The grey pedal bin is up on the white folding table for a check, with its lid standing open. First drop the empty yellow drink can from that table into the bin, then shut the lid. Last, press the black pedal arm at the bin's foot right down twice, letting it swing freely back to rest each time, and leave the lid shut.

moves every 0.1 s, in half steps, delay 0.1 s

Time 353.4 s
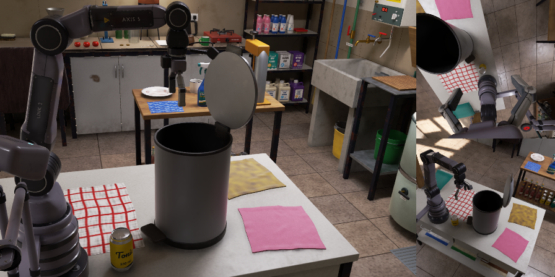C524 R487590496500600500530500404092

hold
R492516502501500502500
R483542505500502506500
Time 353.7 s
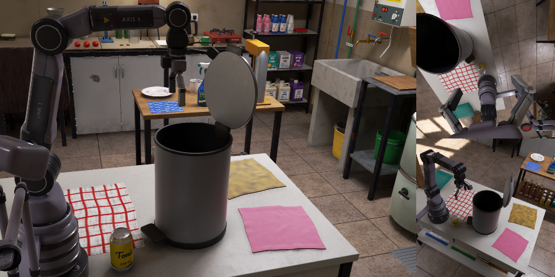C524 R486591496500600500530500404092

R473564508498502509500
R467578510497502511500
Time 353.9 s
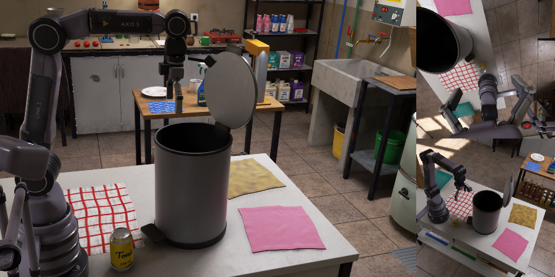C524 R484599497496600500529501404092

R464586511497502511500
R462590511497502511500
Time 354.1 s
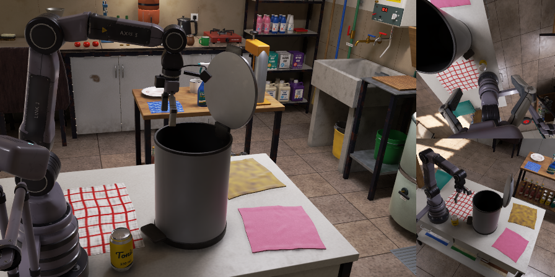C524 R480608498492600499528501404092

R462590511498502513500
R462588511498500513500
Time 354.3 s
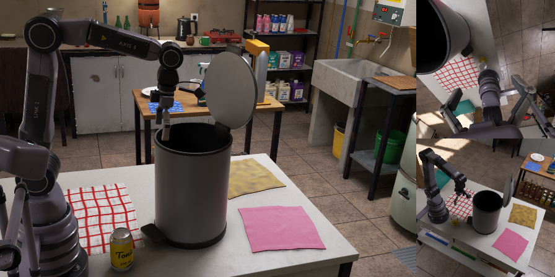C524 R475619499487599498527501404092

R462588511497500511500
R462590511497500511500
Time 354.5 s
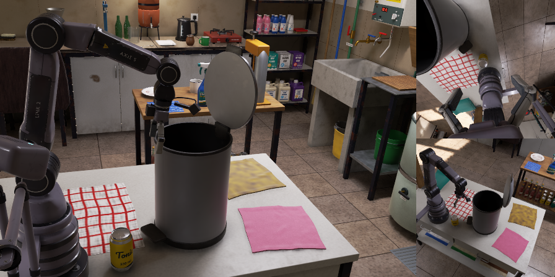C524 R471629500482598496527501404092

R464590511497500511500
R464590511497500509500
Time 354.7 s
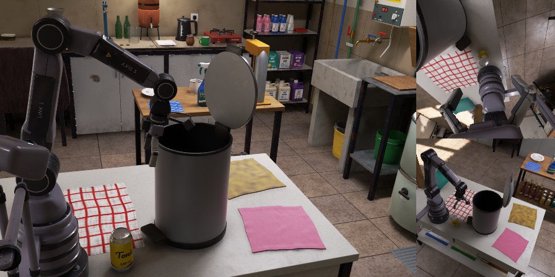C524 R467639502478597495527501404092

R465588510497500509500
R469590507497500509500
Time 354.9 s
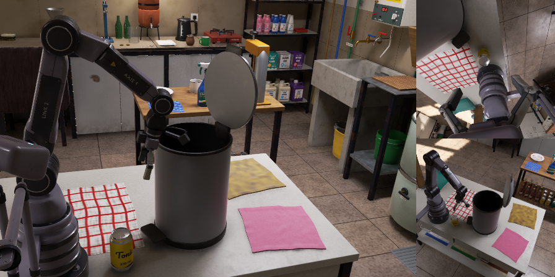C524 R463649503475597494527501404092

R473592506498500507500
R474592504499498504500
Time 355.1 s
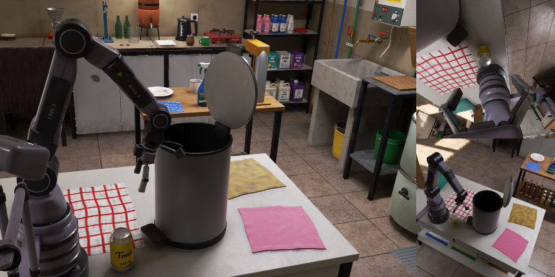C524 R460659504472596493527501404092

R477590501499498502500
R481582499
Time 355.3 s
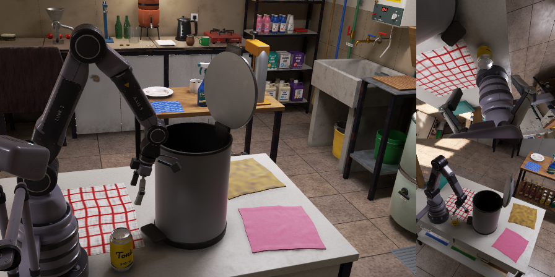C524 R457670504471595492528500404092

R487566500
R493546498500500500500
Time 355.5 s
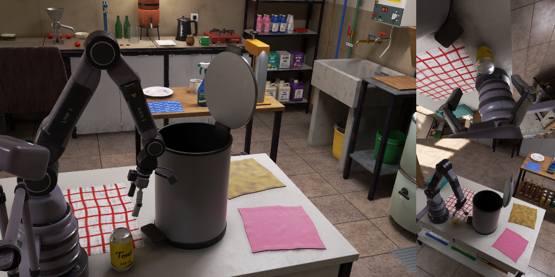C524 R455678504471595492528500404092

R498526499
hold
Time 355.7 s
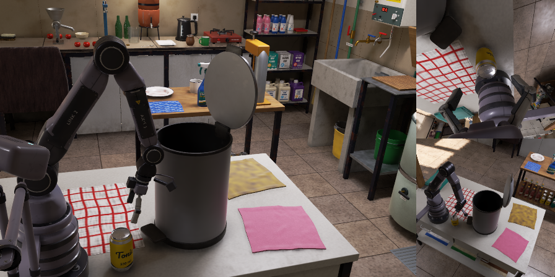C524 R455681503470595491528500404092

R500500500
hold
R500500500
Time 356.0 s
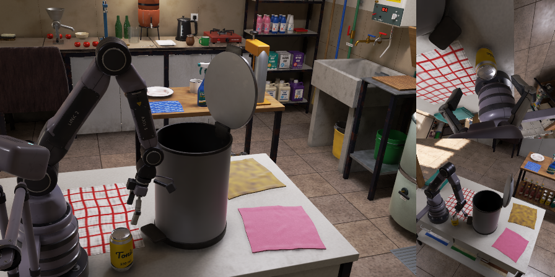C524 R455681503470595492528500404092

R496516499
R489540497
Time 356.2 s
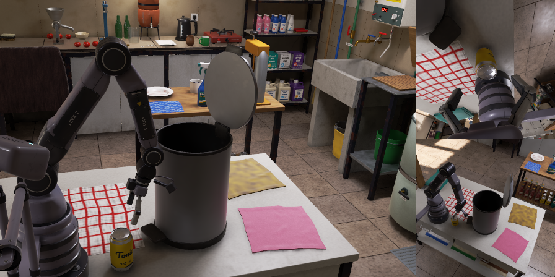C524 R455682503471595492528500404092

R482560495
R479568494
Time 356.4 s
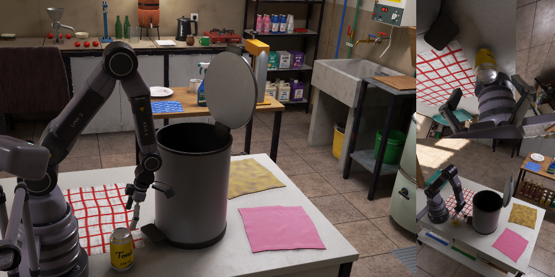C524 R453689503470595492528500404092

R479568494501500498500
R479568494
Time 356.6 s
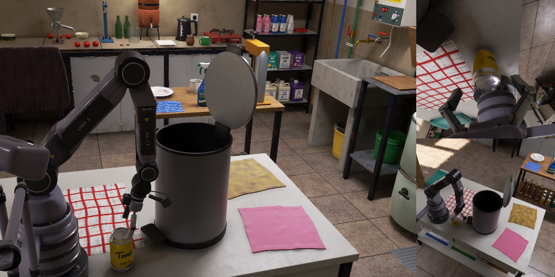C524 R450697502471595492528500404092

R482558495
R486542496
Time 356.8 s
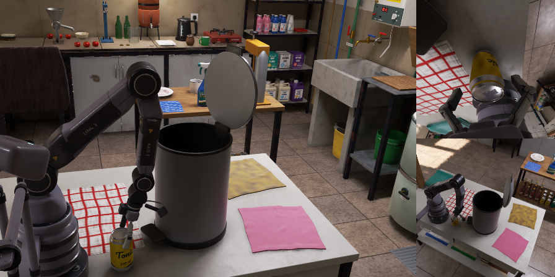C524 R448704501471595492528500404092

R493524498499500498500
hold
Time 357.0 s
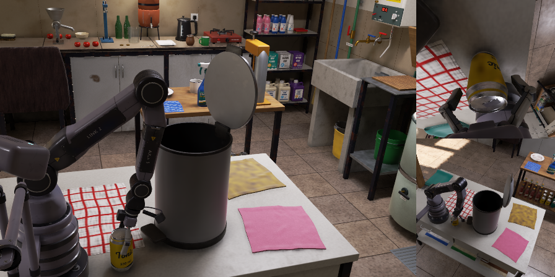C524 R447707501472596492528500404092

hold
R500500500500500500469
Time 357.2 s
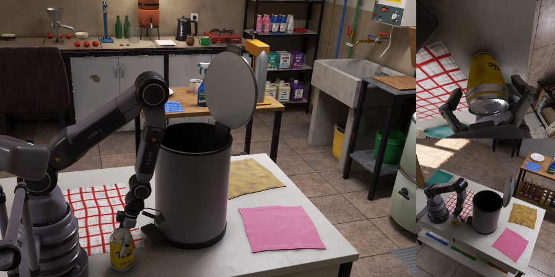C524 R447707501472596492528500404092

hold
hold
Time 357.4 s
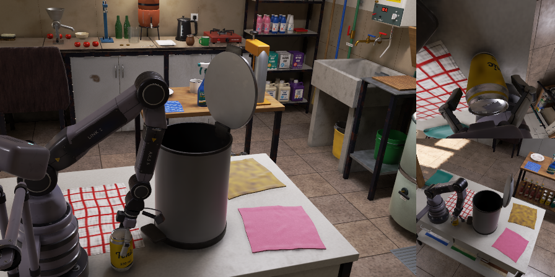C524 R447707501472596492528500404088

hold
hold
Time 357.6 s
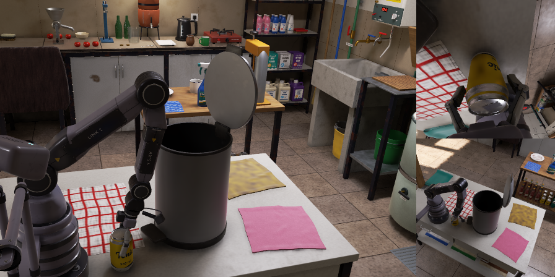C524 R447707501472596492528500404072

hold
hold
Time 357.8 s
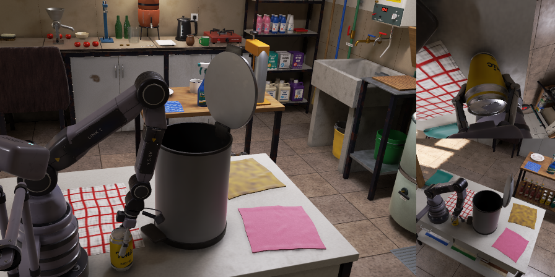C524 R447707501472596492528500404065

hold
R500500500500500500495
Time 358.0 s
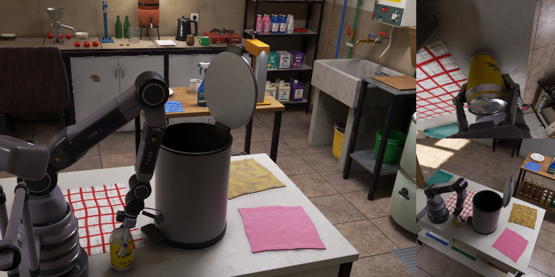C524 R447707501472596492528500404064

hold
hold
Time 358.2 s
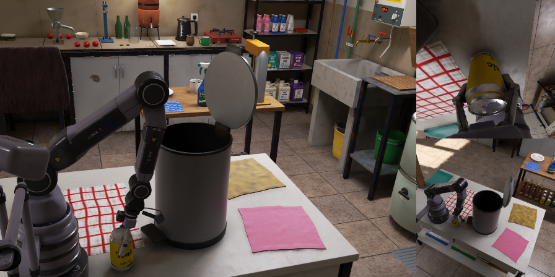C524 R447707501472596492528500404064

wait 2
R500470500500504500500
R500438500498508499500
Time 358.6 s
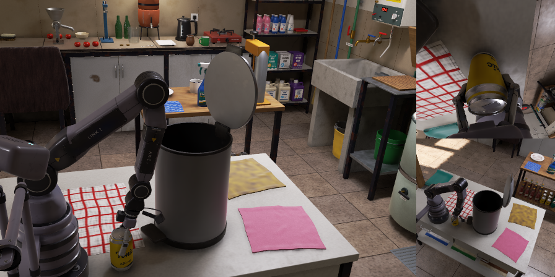C524 R447706501472596492527500404064

R500416500496512499500
R503402503495516497500
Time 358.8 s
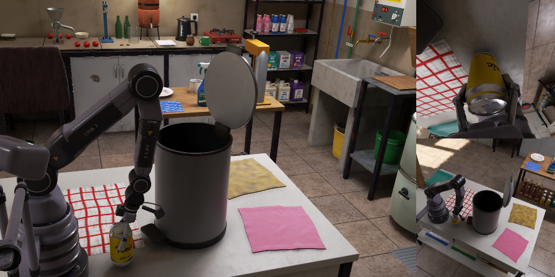C524 R447697501472596492524498403064

R506398507496520493500
R509398508495524491500
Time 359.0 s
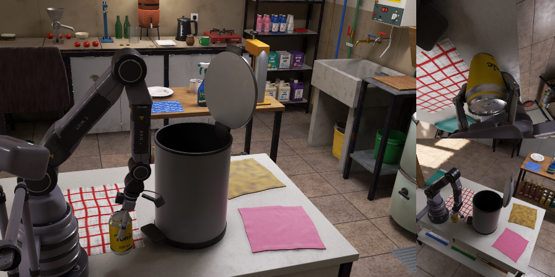C524 R448686502474596492517497402064

R511396509495526491500
R512396511495526491500
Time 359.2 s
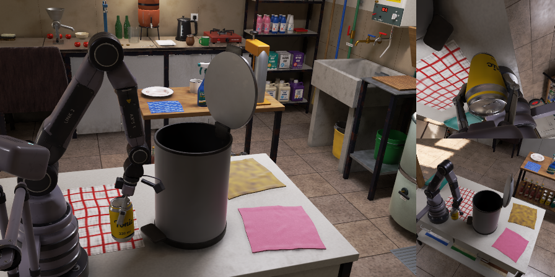C524 R449675503476597493508494400064

R512398511495526491500
R512398511497526490500
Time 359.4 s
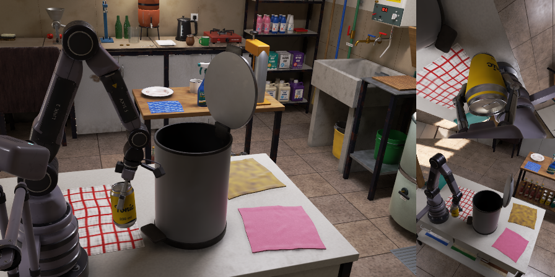C524 R450663504479598493497493400064

R512396511497528488500
R512398511497528490500
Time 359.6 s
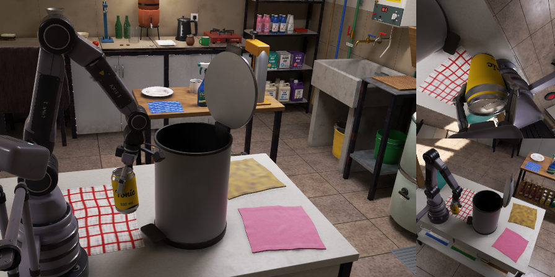C524 R451651505483598494487492401064

R514398512499528490500
R517398514499528490500
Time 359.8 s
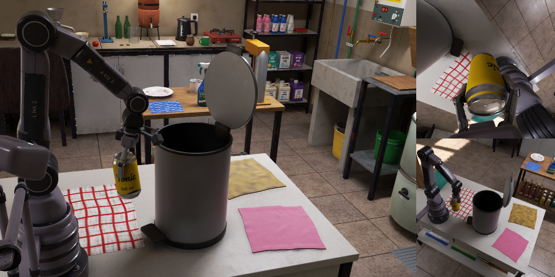C524 R453640506486599495476492403064

R521400521501528489500
R529404529500530487500
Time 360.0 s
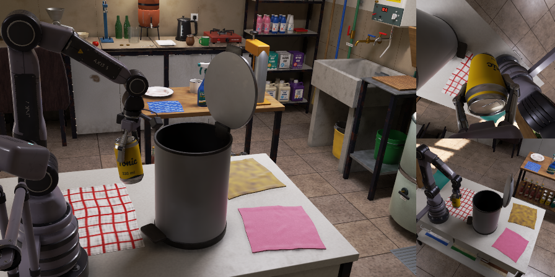C524 R454629508490599496466493406064

R543414539502530487500
R555430551504532486500
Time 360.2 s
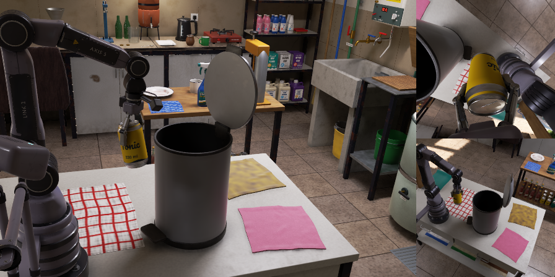C524 R458618511495600498455495411064

R566450562506532486500
R573466570508530485500
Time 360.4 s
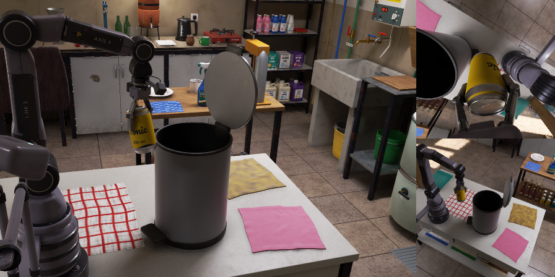C524 R464611517500600500444500417064

R575482571510528485500
R576492573512526486500
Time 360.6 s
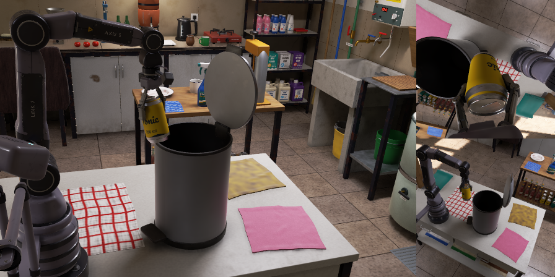C524 R473608525505600503435505424064

R578498573513528488500
R576502573511528488500
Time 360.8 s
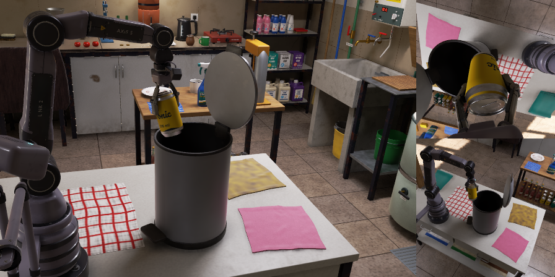C524 R481607533510599507428512432064

R571512569510524491500
R564520560509518495500
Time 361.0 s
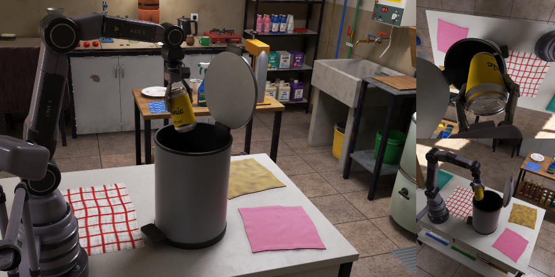C524 R489608541515598509422517440064

R546522543506512498500
R527518527502508499500
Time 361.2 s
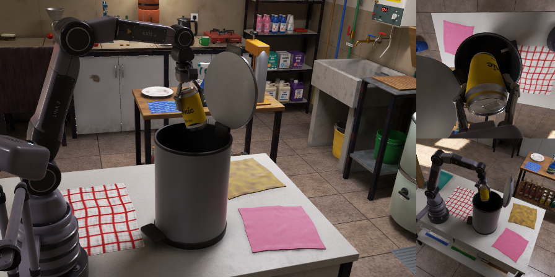C524 R496610547517598511418520446064

R514510512
R505504503
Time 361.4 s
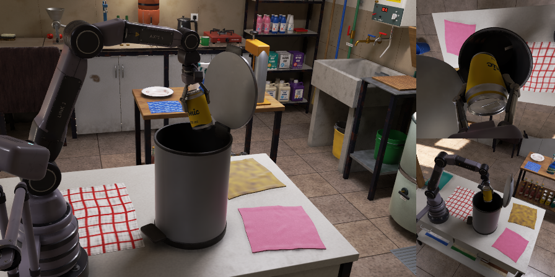C524 R498612550517598511417520448064

hold
hold
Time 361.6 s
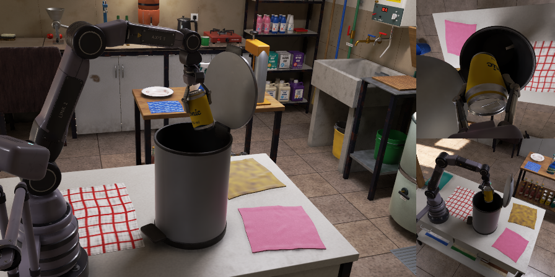C524 R499612550517598511417520448064

R498528499499500502500
R499560498496500507500
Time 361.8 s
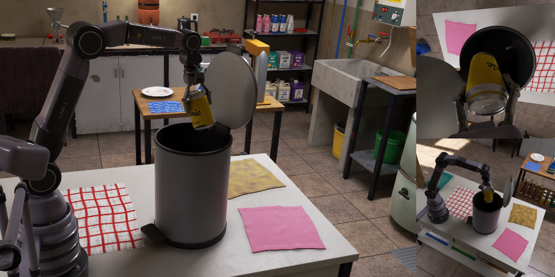C524 R499613550517598511417520448064

R500582500493500511500
R499594498493500512500
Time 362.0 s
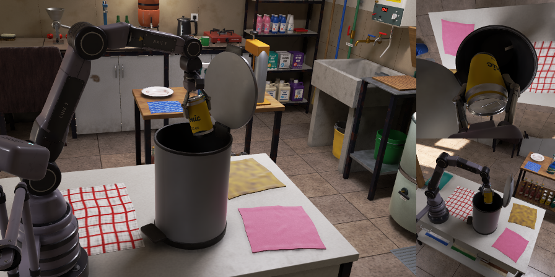C524 R499621550514599509416516448064

R499598498493500512500
R499600498493500511500
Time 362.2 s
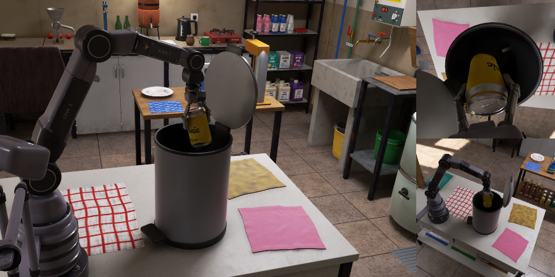C524 R498632550509599506416510447064

R500600500494500508500
R500600500495500506500
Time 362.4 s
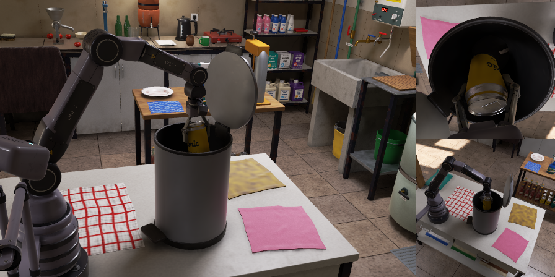C524 R498644550505600503415506447064

R500600500497500505500
R500598500
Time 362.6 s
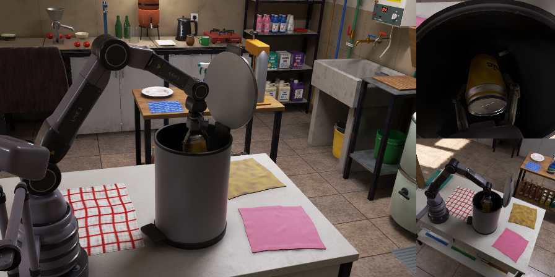C524 R499655550503600502415503447064

R500594500499500502500
R500584500
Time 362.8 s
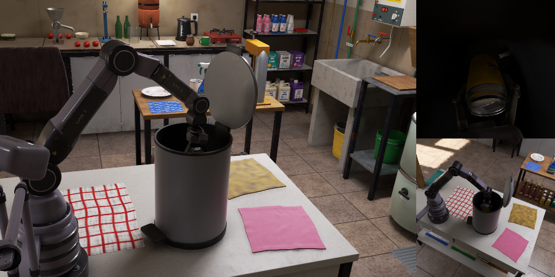C524 R499666550502600501415502447064

R500562500499500502500
R499540498499500502519
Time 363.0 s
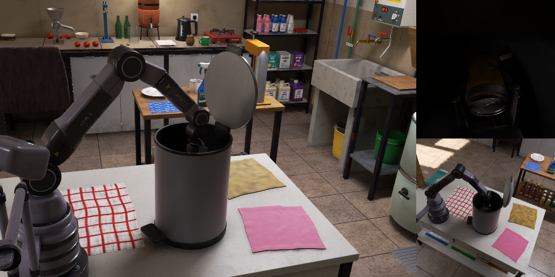C524 R498675550501600500415501447064

R500522500
R500508500
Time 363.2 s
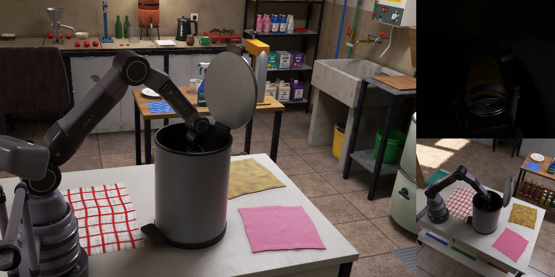C524 R499678549500600500415500447067

R500502500
hold
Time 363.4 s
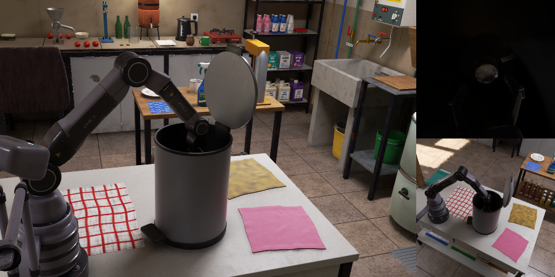C524 R499679549500600500415500447081

hold
hold
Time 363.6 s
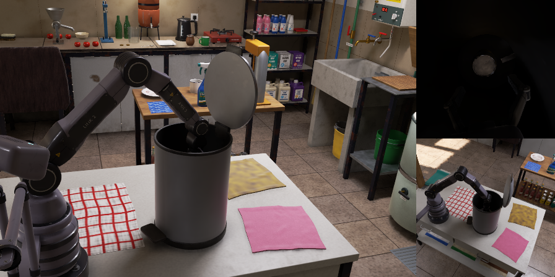C524 R499679549500600500415500447083

hold
hold
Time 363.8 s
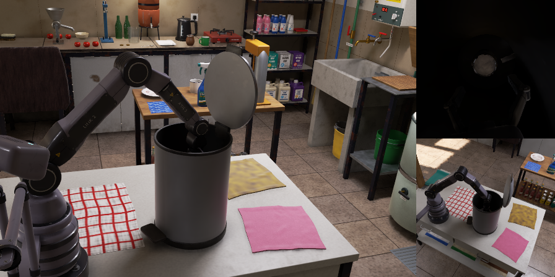C524 R499679549500600500415500447083

R500468500
R500434500501500498500
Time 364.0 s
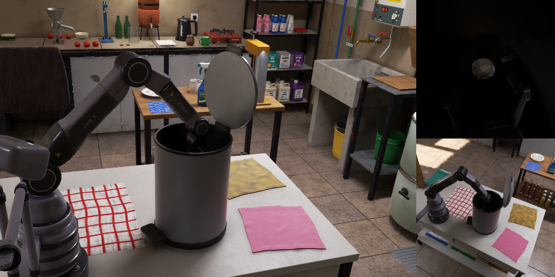C524 R498678549500600500415500447083

R500412500503500495500
R500400500
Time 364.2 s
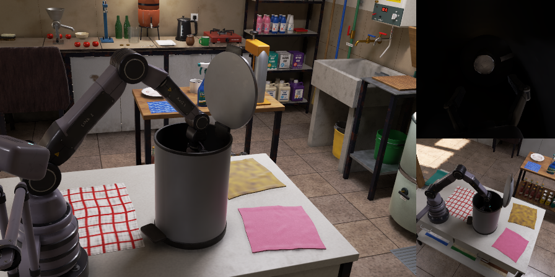C524 R499669549501600501415502447083

R498394501503500497500
R498392501505500494500
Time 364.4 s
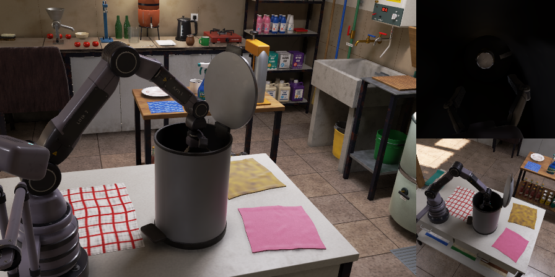C524 R499657549503600502415503447083

R496394501505500490500
R492394502507498488505
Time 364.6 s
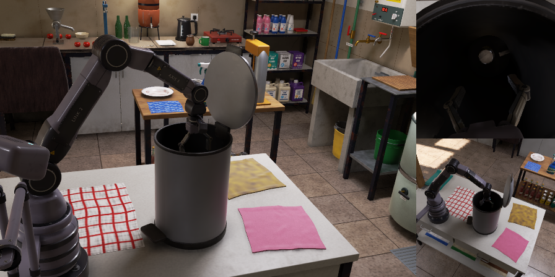C524 R498645550506600504415507447083

R488396503509498487500
R487396504510498485507
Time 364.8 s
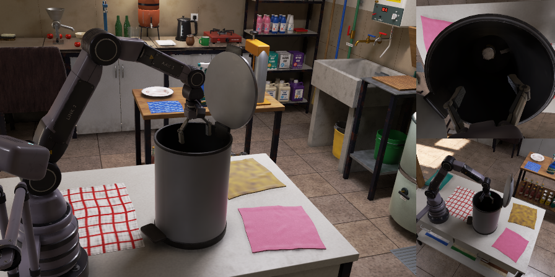C524 R497633550511599507416513446084

R492394507513498480500
R497394511514496477500
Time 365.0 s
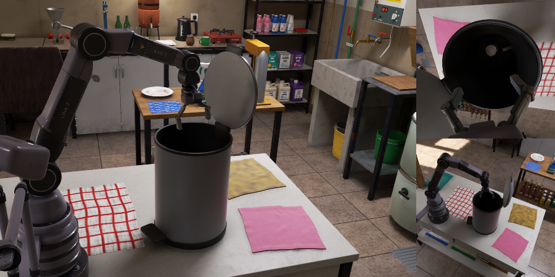C524 R496622550517598511418521447090

R508396519516496476500
R518398524518498476500
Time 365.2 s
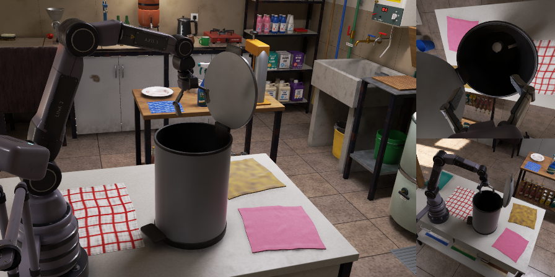C524 R496610552526595517421531447090

R528402529517498474500
R537406535519498472500
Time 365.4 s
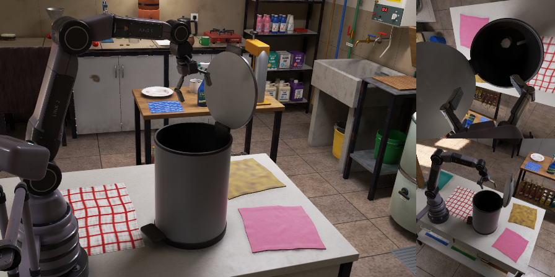C524 R498598555535591524425542449090

R544410537519498473500
R545412539519498473500
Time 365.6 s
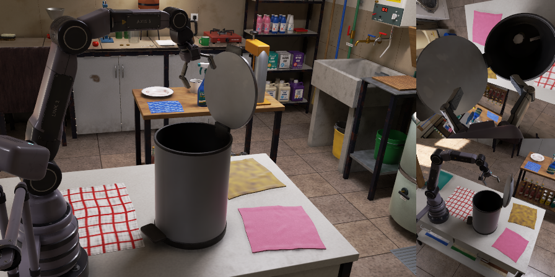C524 R503588559544585531431553452090

R544414537519500473500
R539424534516500476500
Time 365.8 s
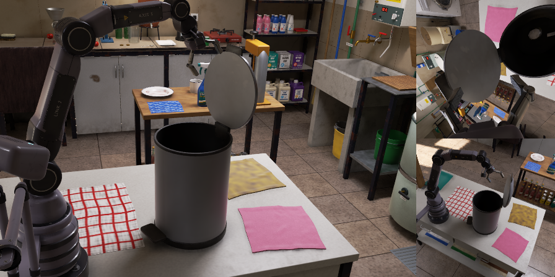C524 R508578563552577537437564456090

R531442526513500481500
R520462517509500487500
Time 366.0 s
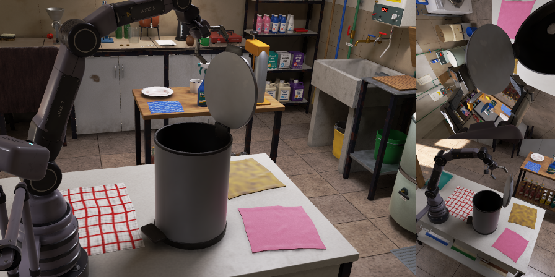C524 R512570567558571541442571459090

R511480507
hold
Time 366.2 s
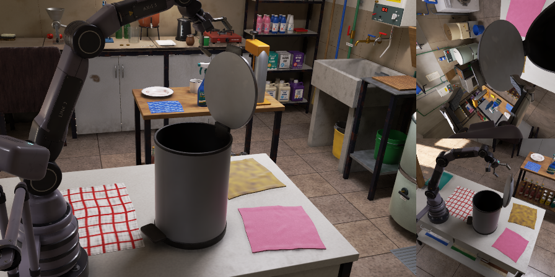C524 R513566568561567543445574461090

R500500500
hold
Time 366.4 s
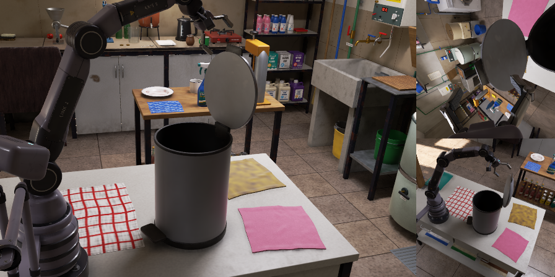C524 R514566568561567543445574461090

R501502502
R511516509
R522534518
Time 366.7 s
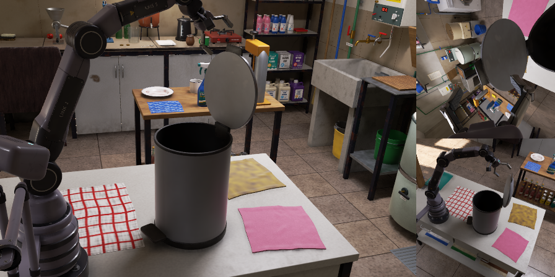C524 R515568569561567543445574461090

R530546522500498500500
R535552525
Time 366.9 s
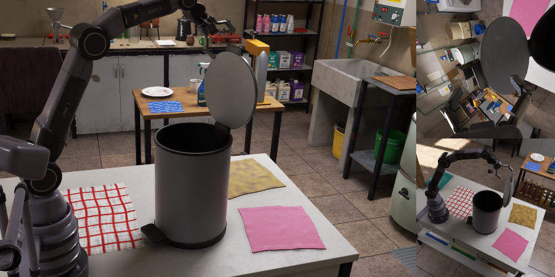C524 R518573572560567543445574461090

R530548522
R522542517
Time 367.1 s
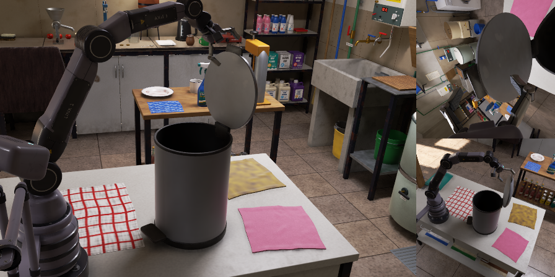C524 R521578574560567543445574461090

R514534511
R506526505
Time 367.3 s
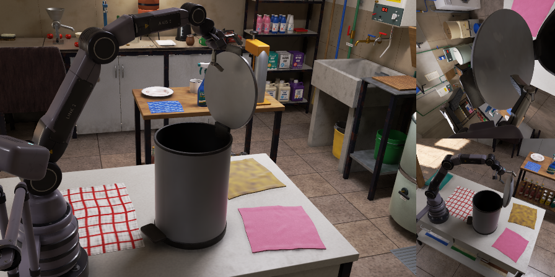C524 R523582575560567543445574461090

R486518489
R467510472
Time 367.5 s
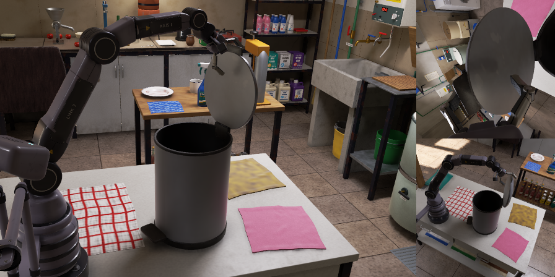C524 R522584575560567543446574461090

R451508460
R442512453500502500500
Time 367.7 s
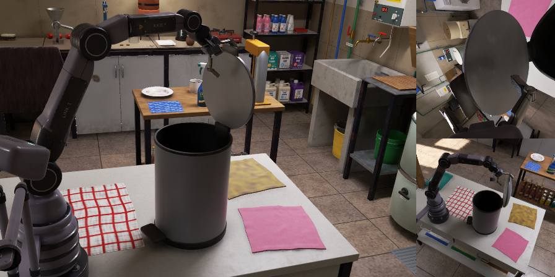C524 R517585570560567543446574461091

R432516445
R423522437500502500492
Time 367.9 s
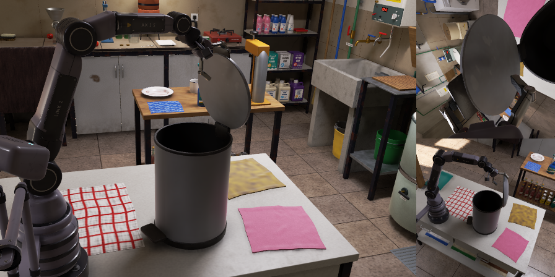C524 R509587564561567543446575462090

R418528435
R420534434501502502482
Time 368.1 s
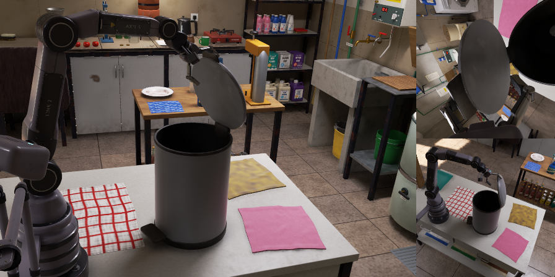C524 R500590557562566543446575462086

R425544437499502502500
R428554440498502501483
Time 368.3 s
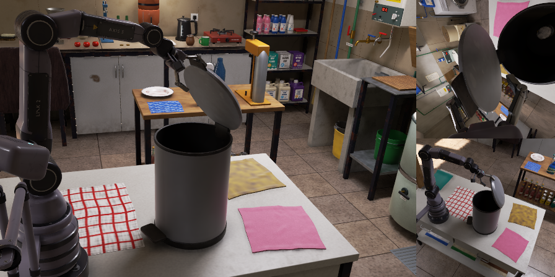C524 R491594550562566542445575463073

R434568447498502501500
R440578453499502502485
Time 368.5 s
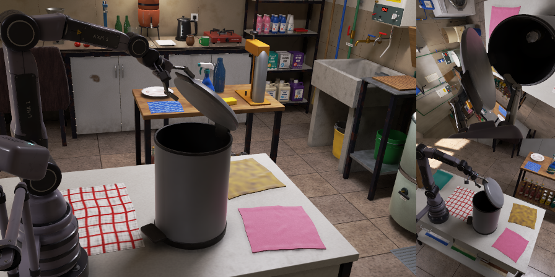C524 R484601544562566542445575463062

R446582458497502505500
R448576459496502507492
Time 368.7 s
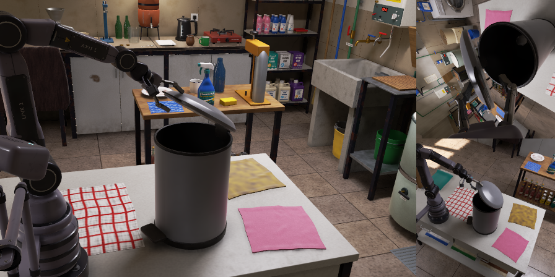C524 R478610539562567541444574463053

R445562456494502508500
R444548452493504511495
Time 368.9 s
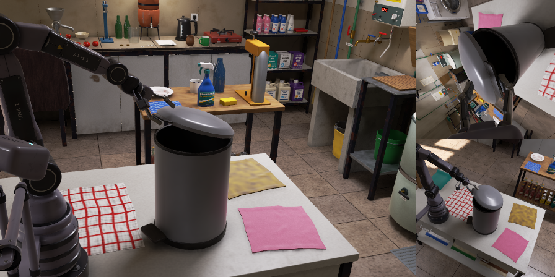C524 R472617534560570539441572462049

R450534458495504510500
R459526468496502507500
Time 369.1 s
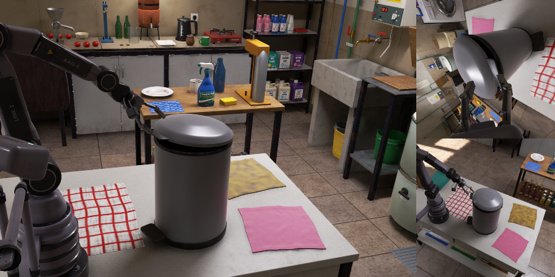C524 R466621529558573537438569462046

R478514482
hold
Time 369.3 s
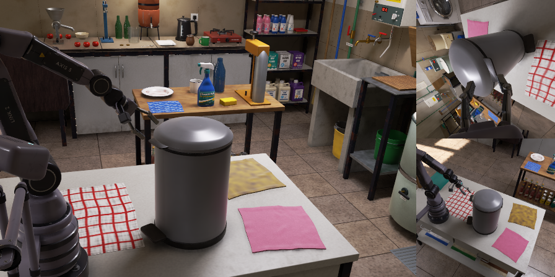C524 R463623527557574536437567461046

hold
R500500500
R498502501499500502496
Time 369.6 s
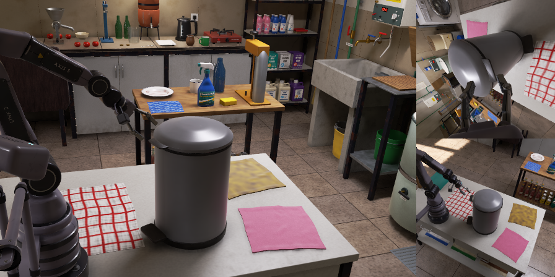C524 R463623527557574536437567461046

R495514497498494507500
R492526494495486512491
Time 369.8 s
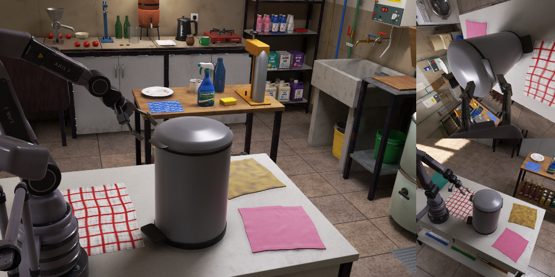C524 R462624526554576536436565459042

R489536493492480517500
R489542493493476519492
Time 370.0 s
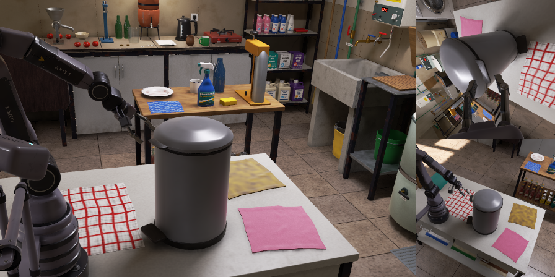C524 R461628525547580538435560453036

R489546493491474519500
R488550493489474520489
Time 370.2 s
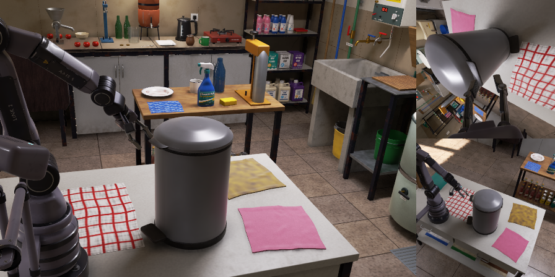C524 R460634525537584539436554445030

R490564495491474519500
R498578499491474517487
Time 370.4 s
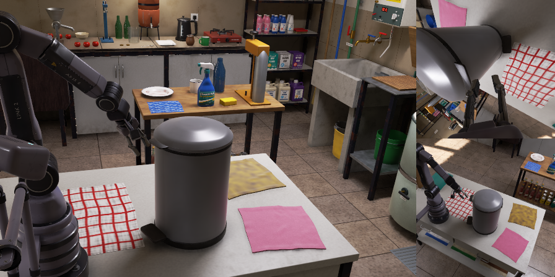C524 R459641524526588539438547437022

R503588503492472515500
R506594505496474514489
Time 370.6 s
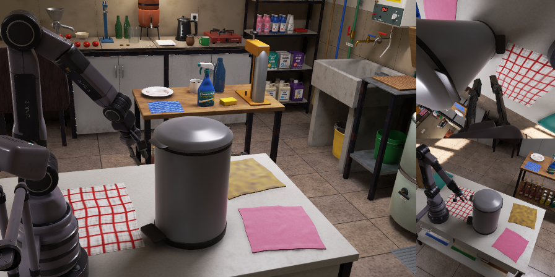C524 R459650524517591538442541429014

R508596506498476513500
R509598508497476511495
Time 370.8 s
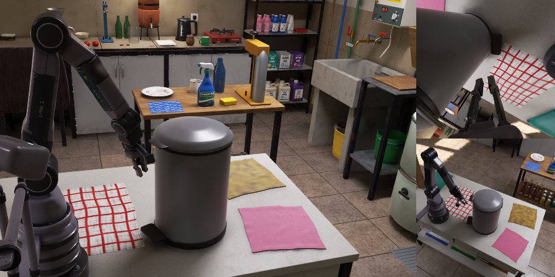C524 R460661525508592539447537424006

R511596509501476510500
R512594511507478508495
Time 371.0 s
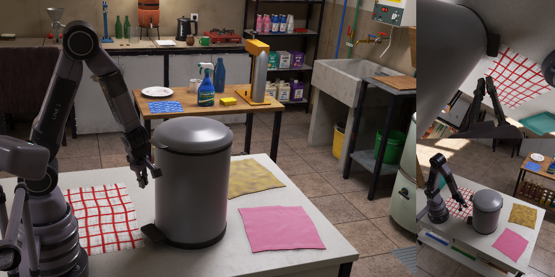C524 R461673526501592539452535419001

R512596511511480509500
R514594511514480511500
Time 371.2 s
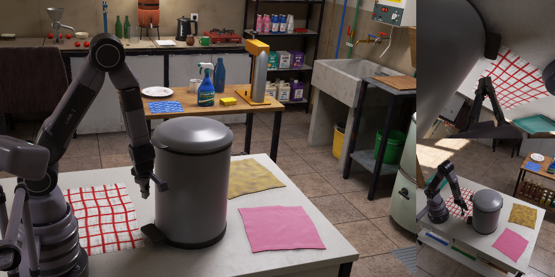C524 R462684527494590542457536417000

R514588512516482512500
R512580511516484512500
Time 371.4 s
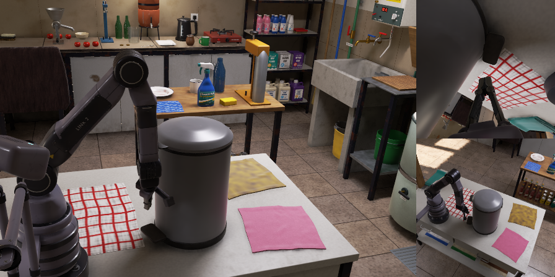C524 R464694529487587547461539416000

R509558508513488509500
R506536507508492506500
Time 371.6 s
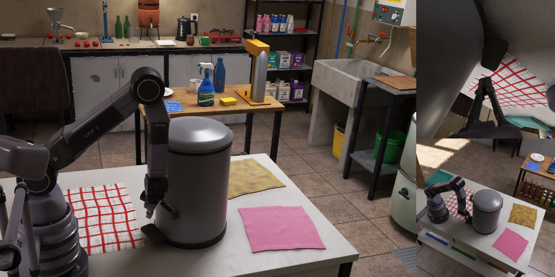C524 R465701530481584551464542417000

R505518503
R502504499501500502500
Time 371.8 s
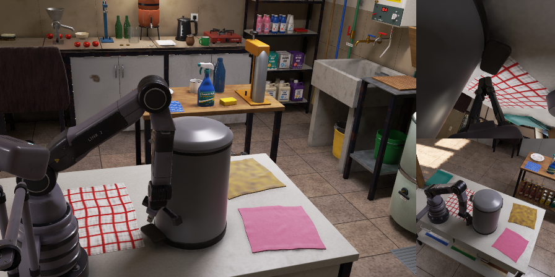C524 R465703530479583552465543417000

hold
R500500500
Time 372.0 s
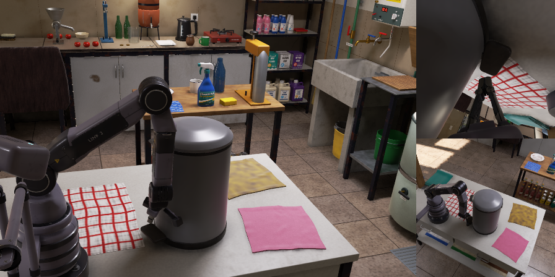C524 R465703530479583552464543417000

R500504500
R499522498
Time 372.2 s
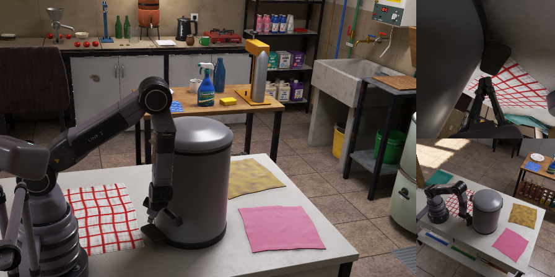C524 R465703530479583552464543417000

R498540494500502500500
R499536496
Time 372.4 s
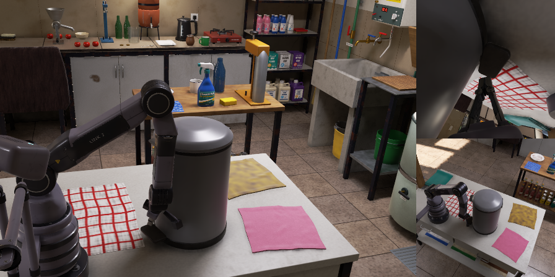C524 R465708529479583552464543417000

R500524500
R500518500
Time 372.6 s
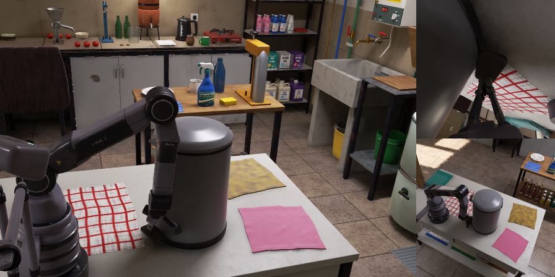C524 R465711529479583552464543417000

R500516500
R500520500
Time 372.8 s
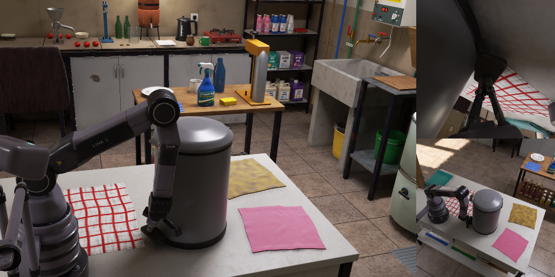C524 R465712529479583552464543417000

R500526500
R500530500
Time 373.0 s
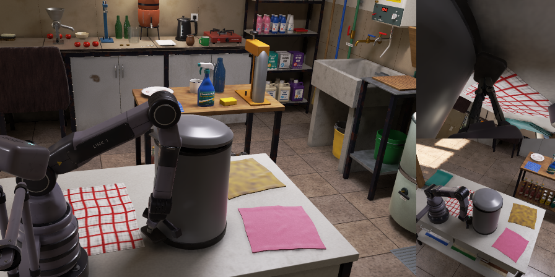C524 R465713529479583552464543417000

R500530500
R500528500
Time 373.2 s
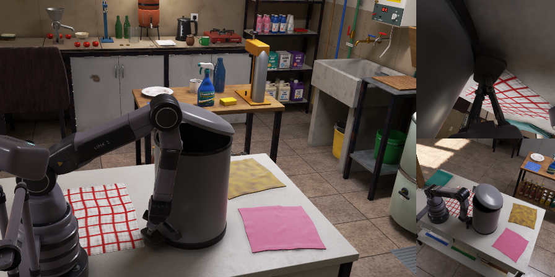C524 R465715529479582553464543418000

R500526500
R500522500
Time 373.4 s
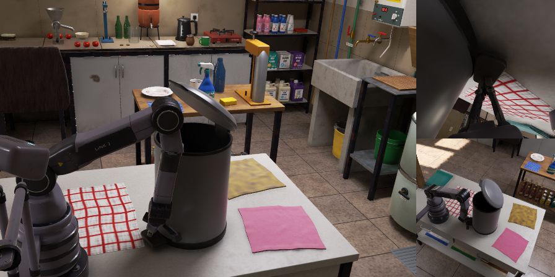C524 R465717529479582553464543418000

R500520500
hold
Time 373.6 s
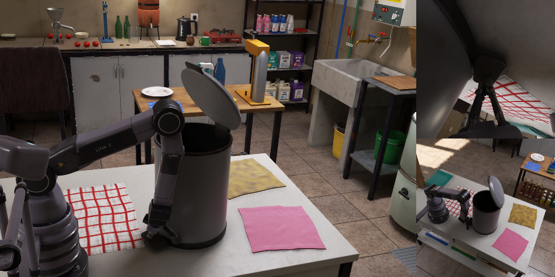C524 R465718529479583552464543417000

hold
hold
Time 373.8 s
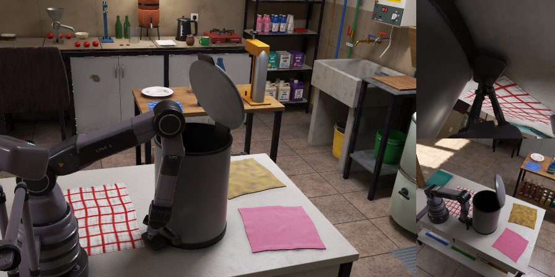C524 R465719529479583552464543417000

R499472498
R499438498
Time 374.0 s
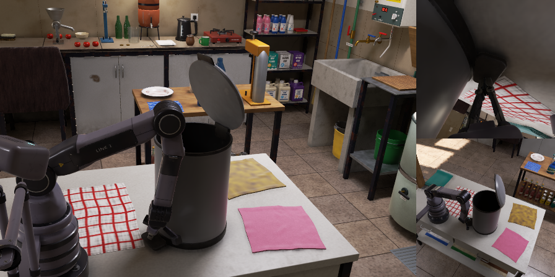C524 R465716529479583552464543417000

R498432501
R498446501
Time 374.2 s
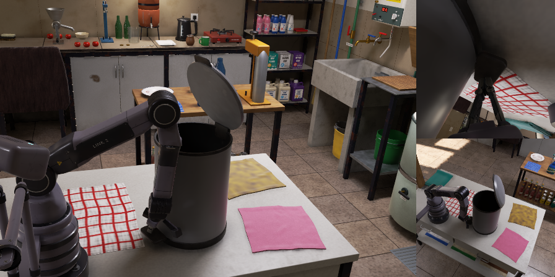C524 R465708529479583552464543417000

R500468500
hold
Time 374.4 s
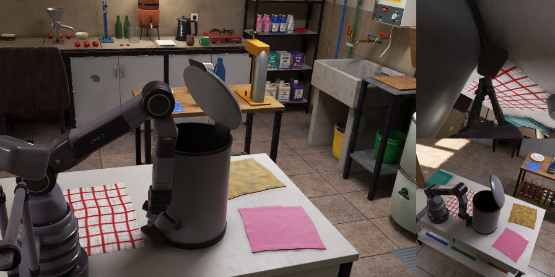C524 R465705529479583552464543417000

hold
hold
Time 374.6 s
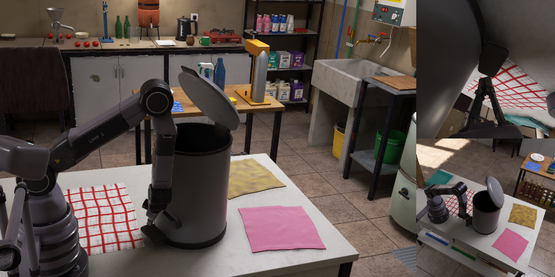C524 R465704529479583552464543417000

hold
hold
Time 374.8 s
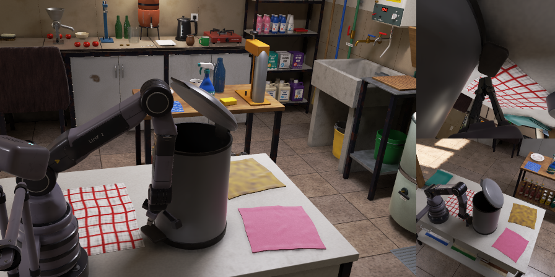C524 R465704529479583552464543417000

hold
hold
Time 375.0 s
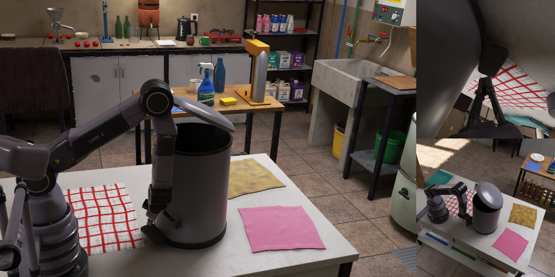C524 R465704529479583552464543417000

hold
hold
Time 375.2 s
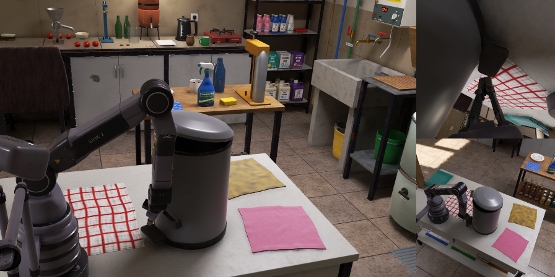C524 R465704529479583552464543417000

hold
R500518500
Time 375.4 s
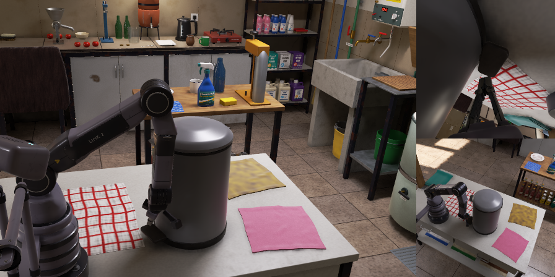C524 R465704529479583552464543417000

R500534500
R500532500
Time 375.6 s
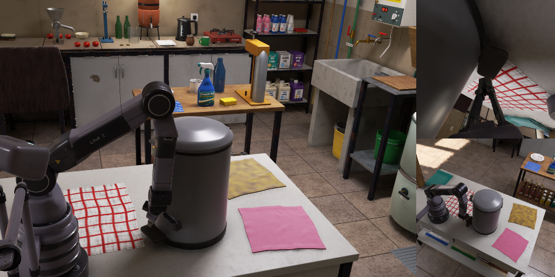C524 R465708529479583552464543417000

R500522500
R500518500
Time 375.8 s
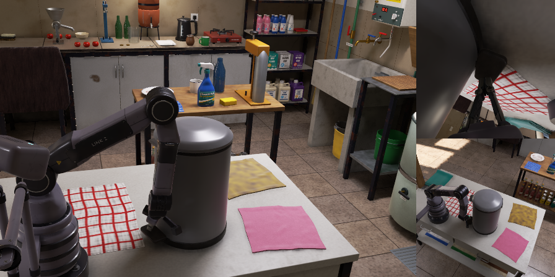C524 R465711529479583552464543417000

R500518500
R500522500
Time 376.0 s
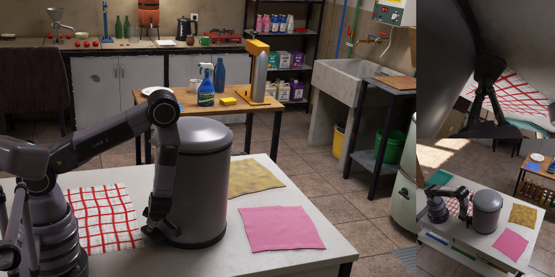C524 R465712529479583552464543417000

R500528500
R500530500
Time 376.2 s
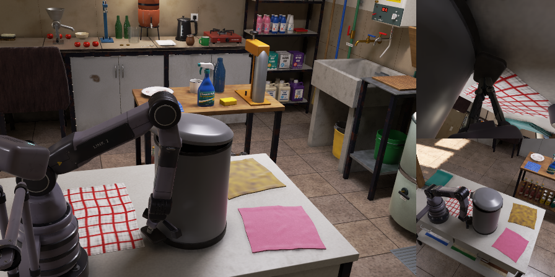C524 R465713529479583552464543417000

R500530500
R500528500
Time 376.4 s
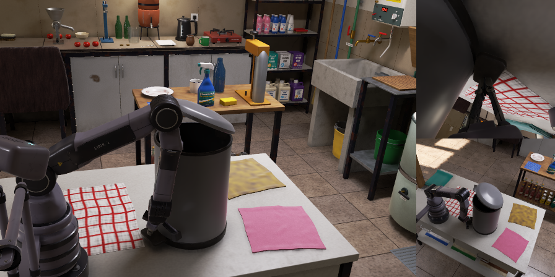C524 R465716529479582553464543417000

R500526500
R500524500
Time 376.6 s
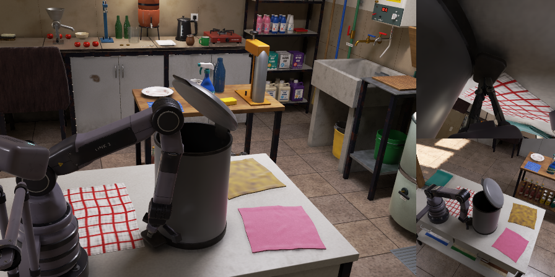C524 R465717529479582553464543418000

R500520500
R500514500
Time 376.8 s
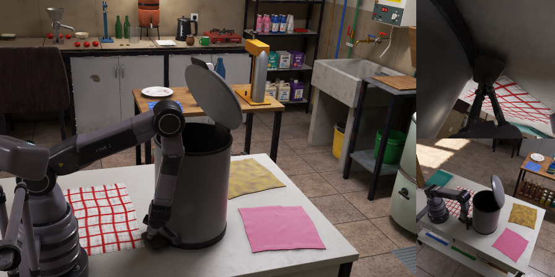C524 R465719529479582553464543417000

hold
hold
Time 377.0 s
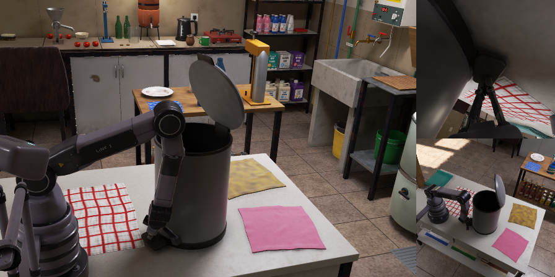C524 R465719529479582553464543417000

R500468500
R501428498
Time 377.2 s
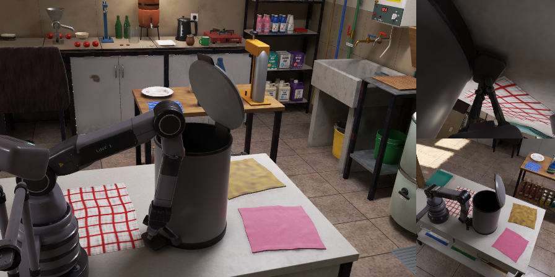C524 R465716529479583552464543417000

R514424483501506496500
R528438467501514489540
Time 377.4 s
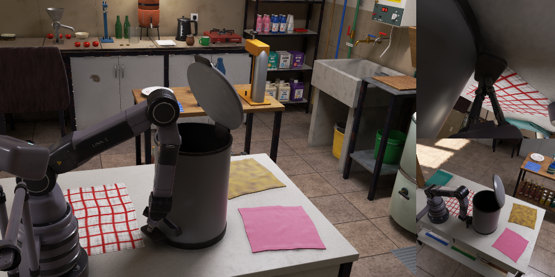C524 R467707528481583553463544418000

R534444454501520489540
R535448444501524489540
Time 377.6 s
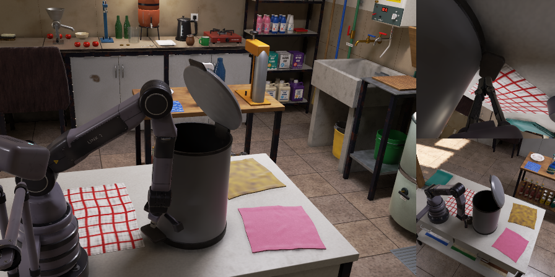C524 R471701523489583554459546421004

R534450433500526487540
R531450428500528487540
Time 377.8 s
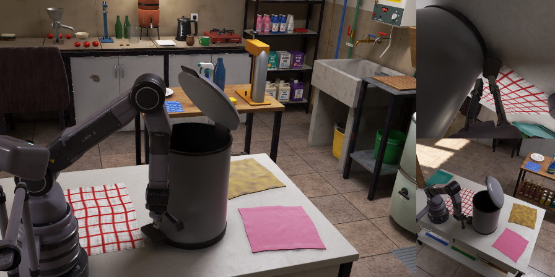C524 R474695515499584555453548426020

R525450422499530490540
R522452420499530490540
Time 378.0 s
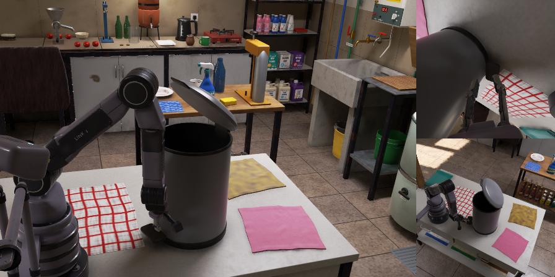C524 R477690506508583554447550432038

R514462435499524490540
R505476455498516494540
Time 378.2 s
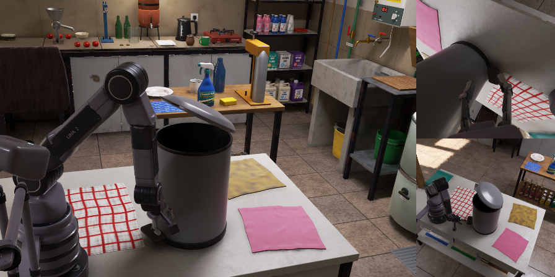C524 R479685499517583553443552437056

R501488477499508498536
R502496493
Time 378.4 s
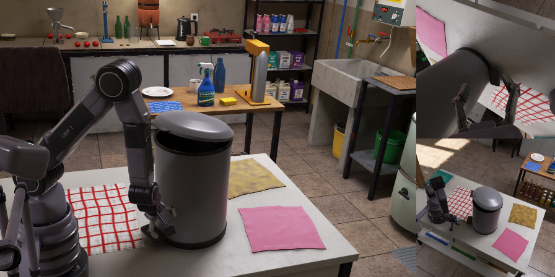C524 R479684496520583552441553439073

hold
hold
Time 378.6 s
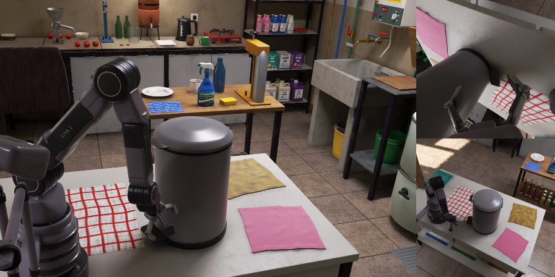C524 R479683496520583552441553439090

hold
hold
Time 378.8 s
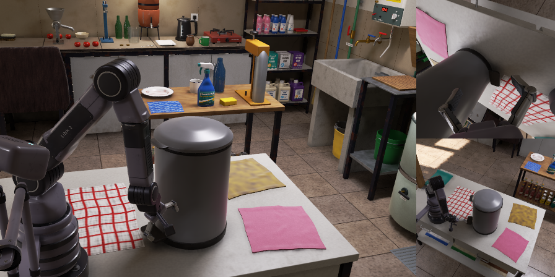C524 R479683496520583552441553439092

hold
hold
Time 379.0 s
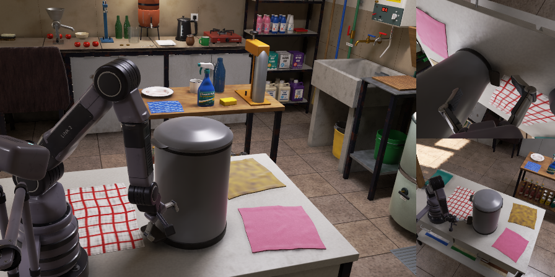C524 R479683496520583552441553439092

hold
hold
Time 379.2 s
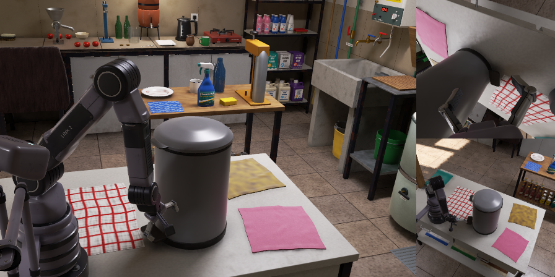C524 R479683496520583552441553439092

hold
hold
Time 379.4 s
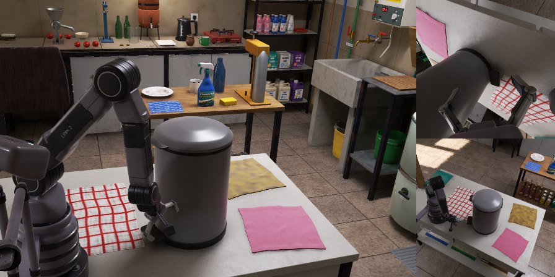C524 R479683496520583552441553439092

done
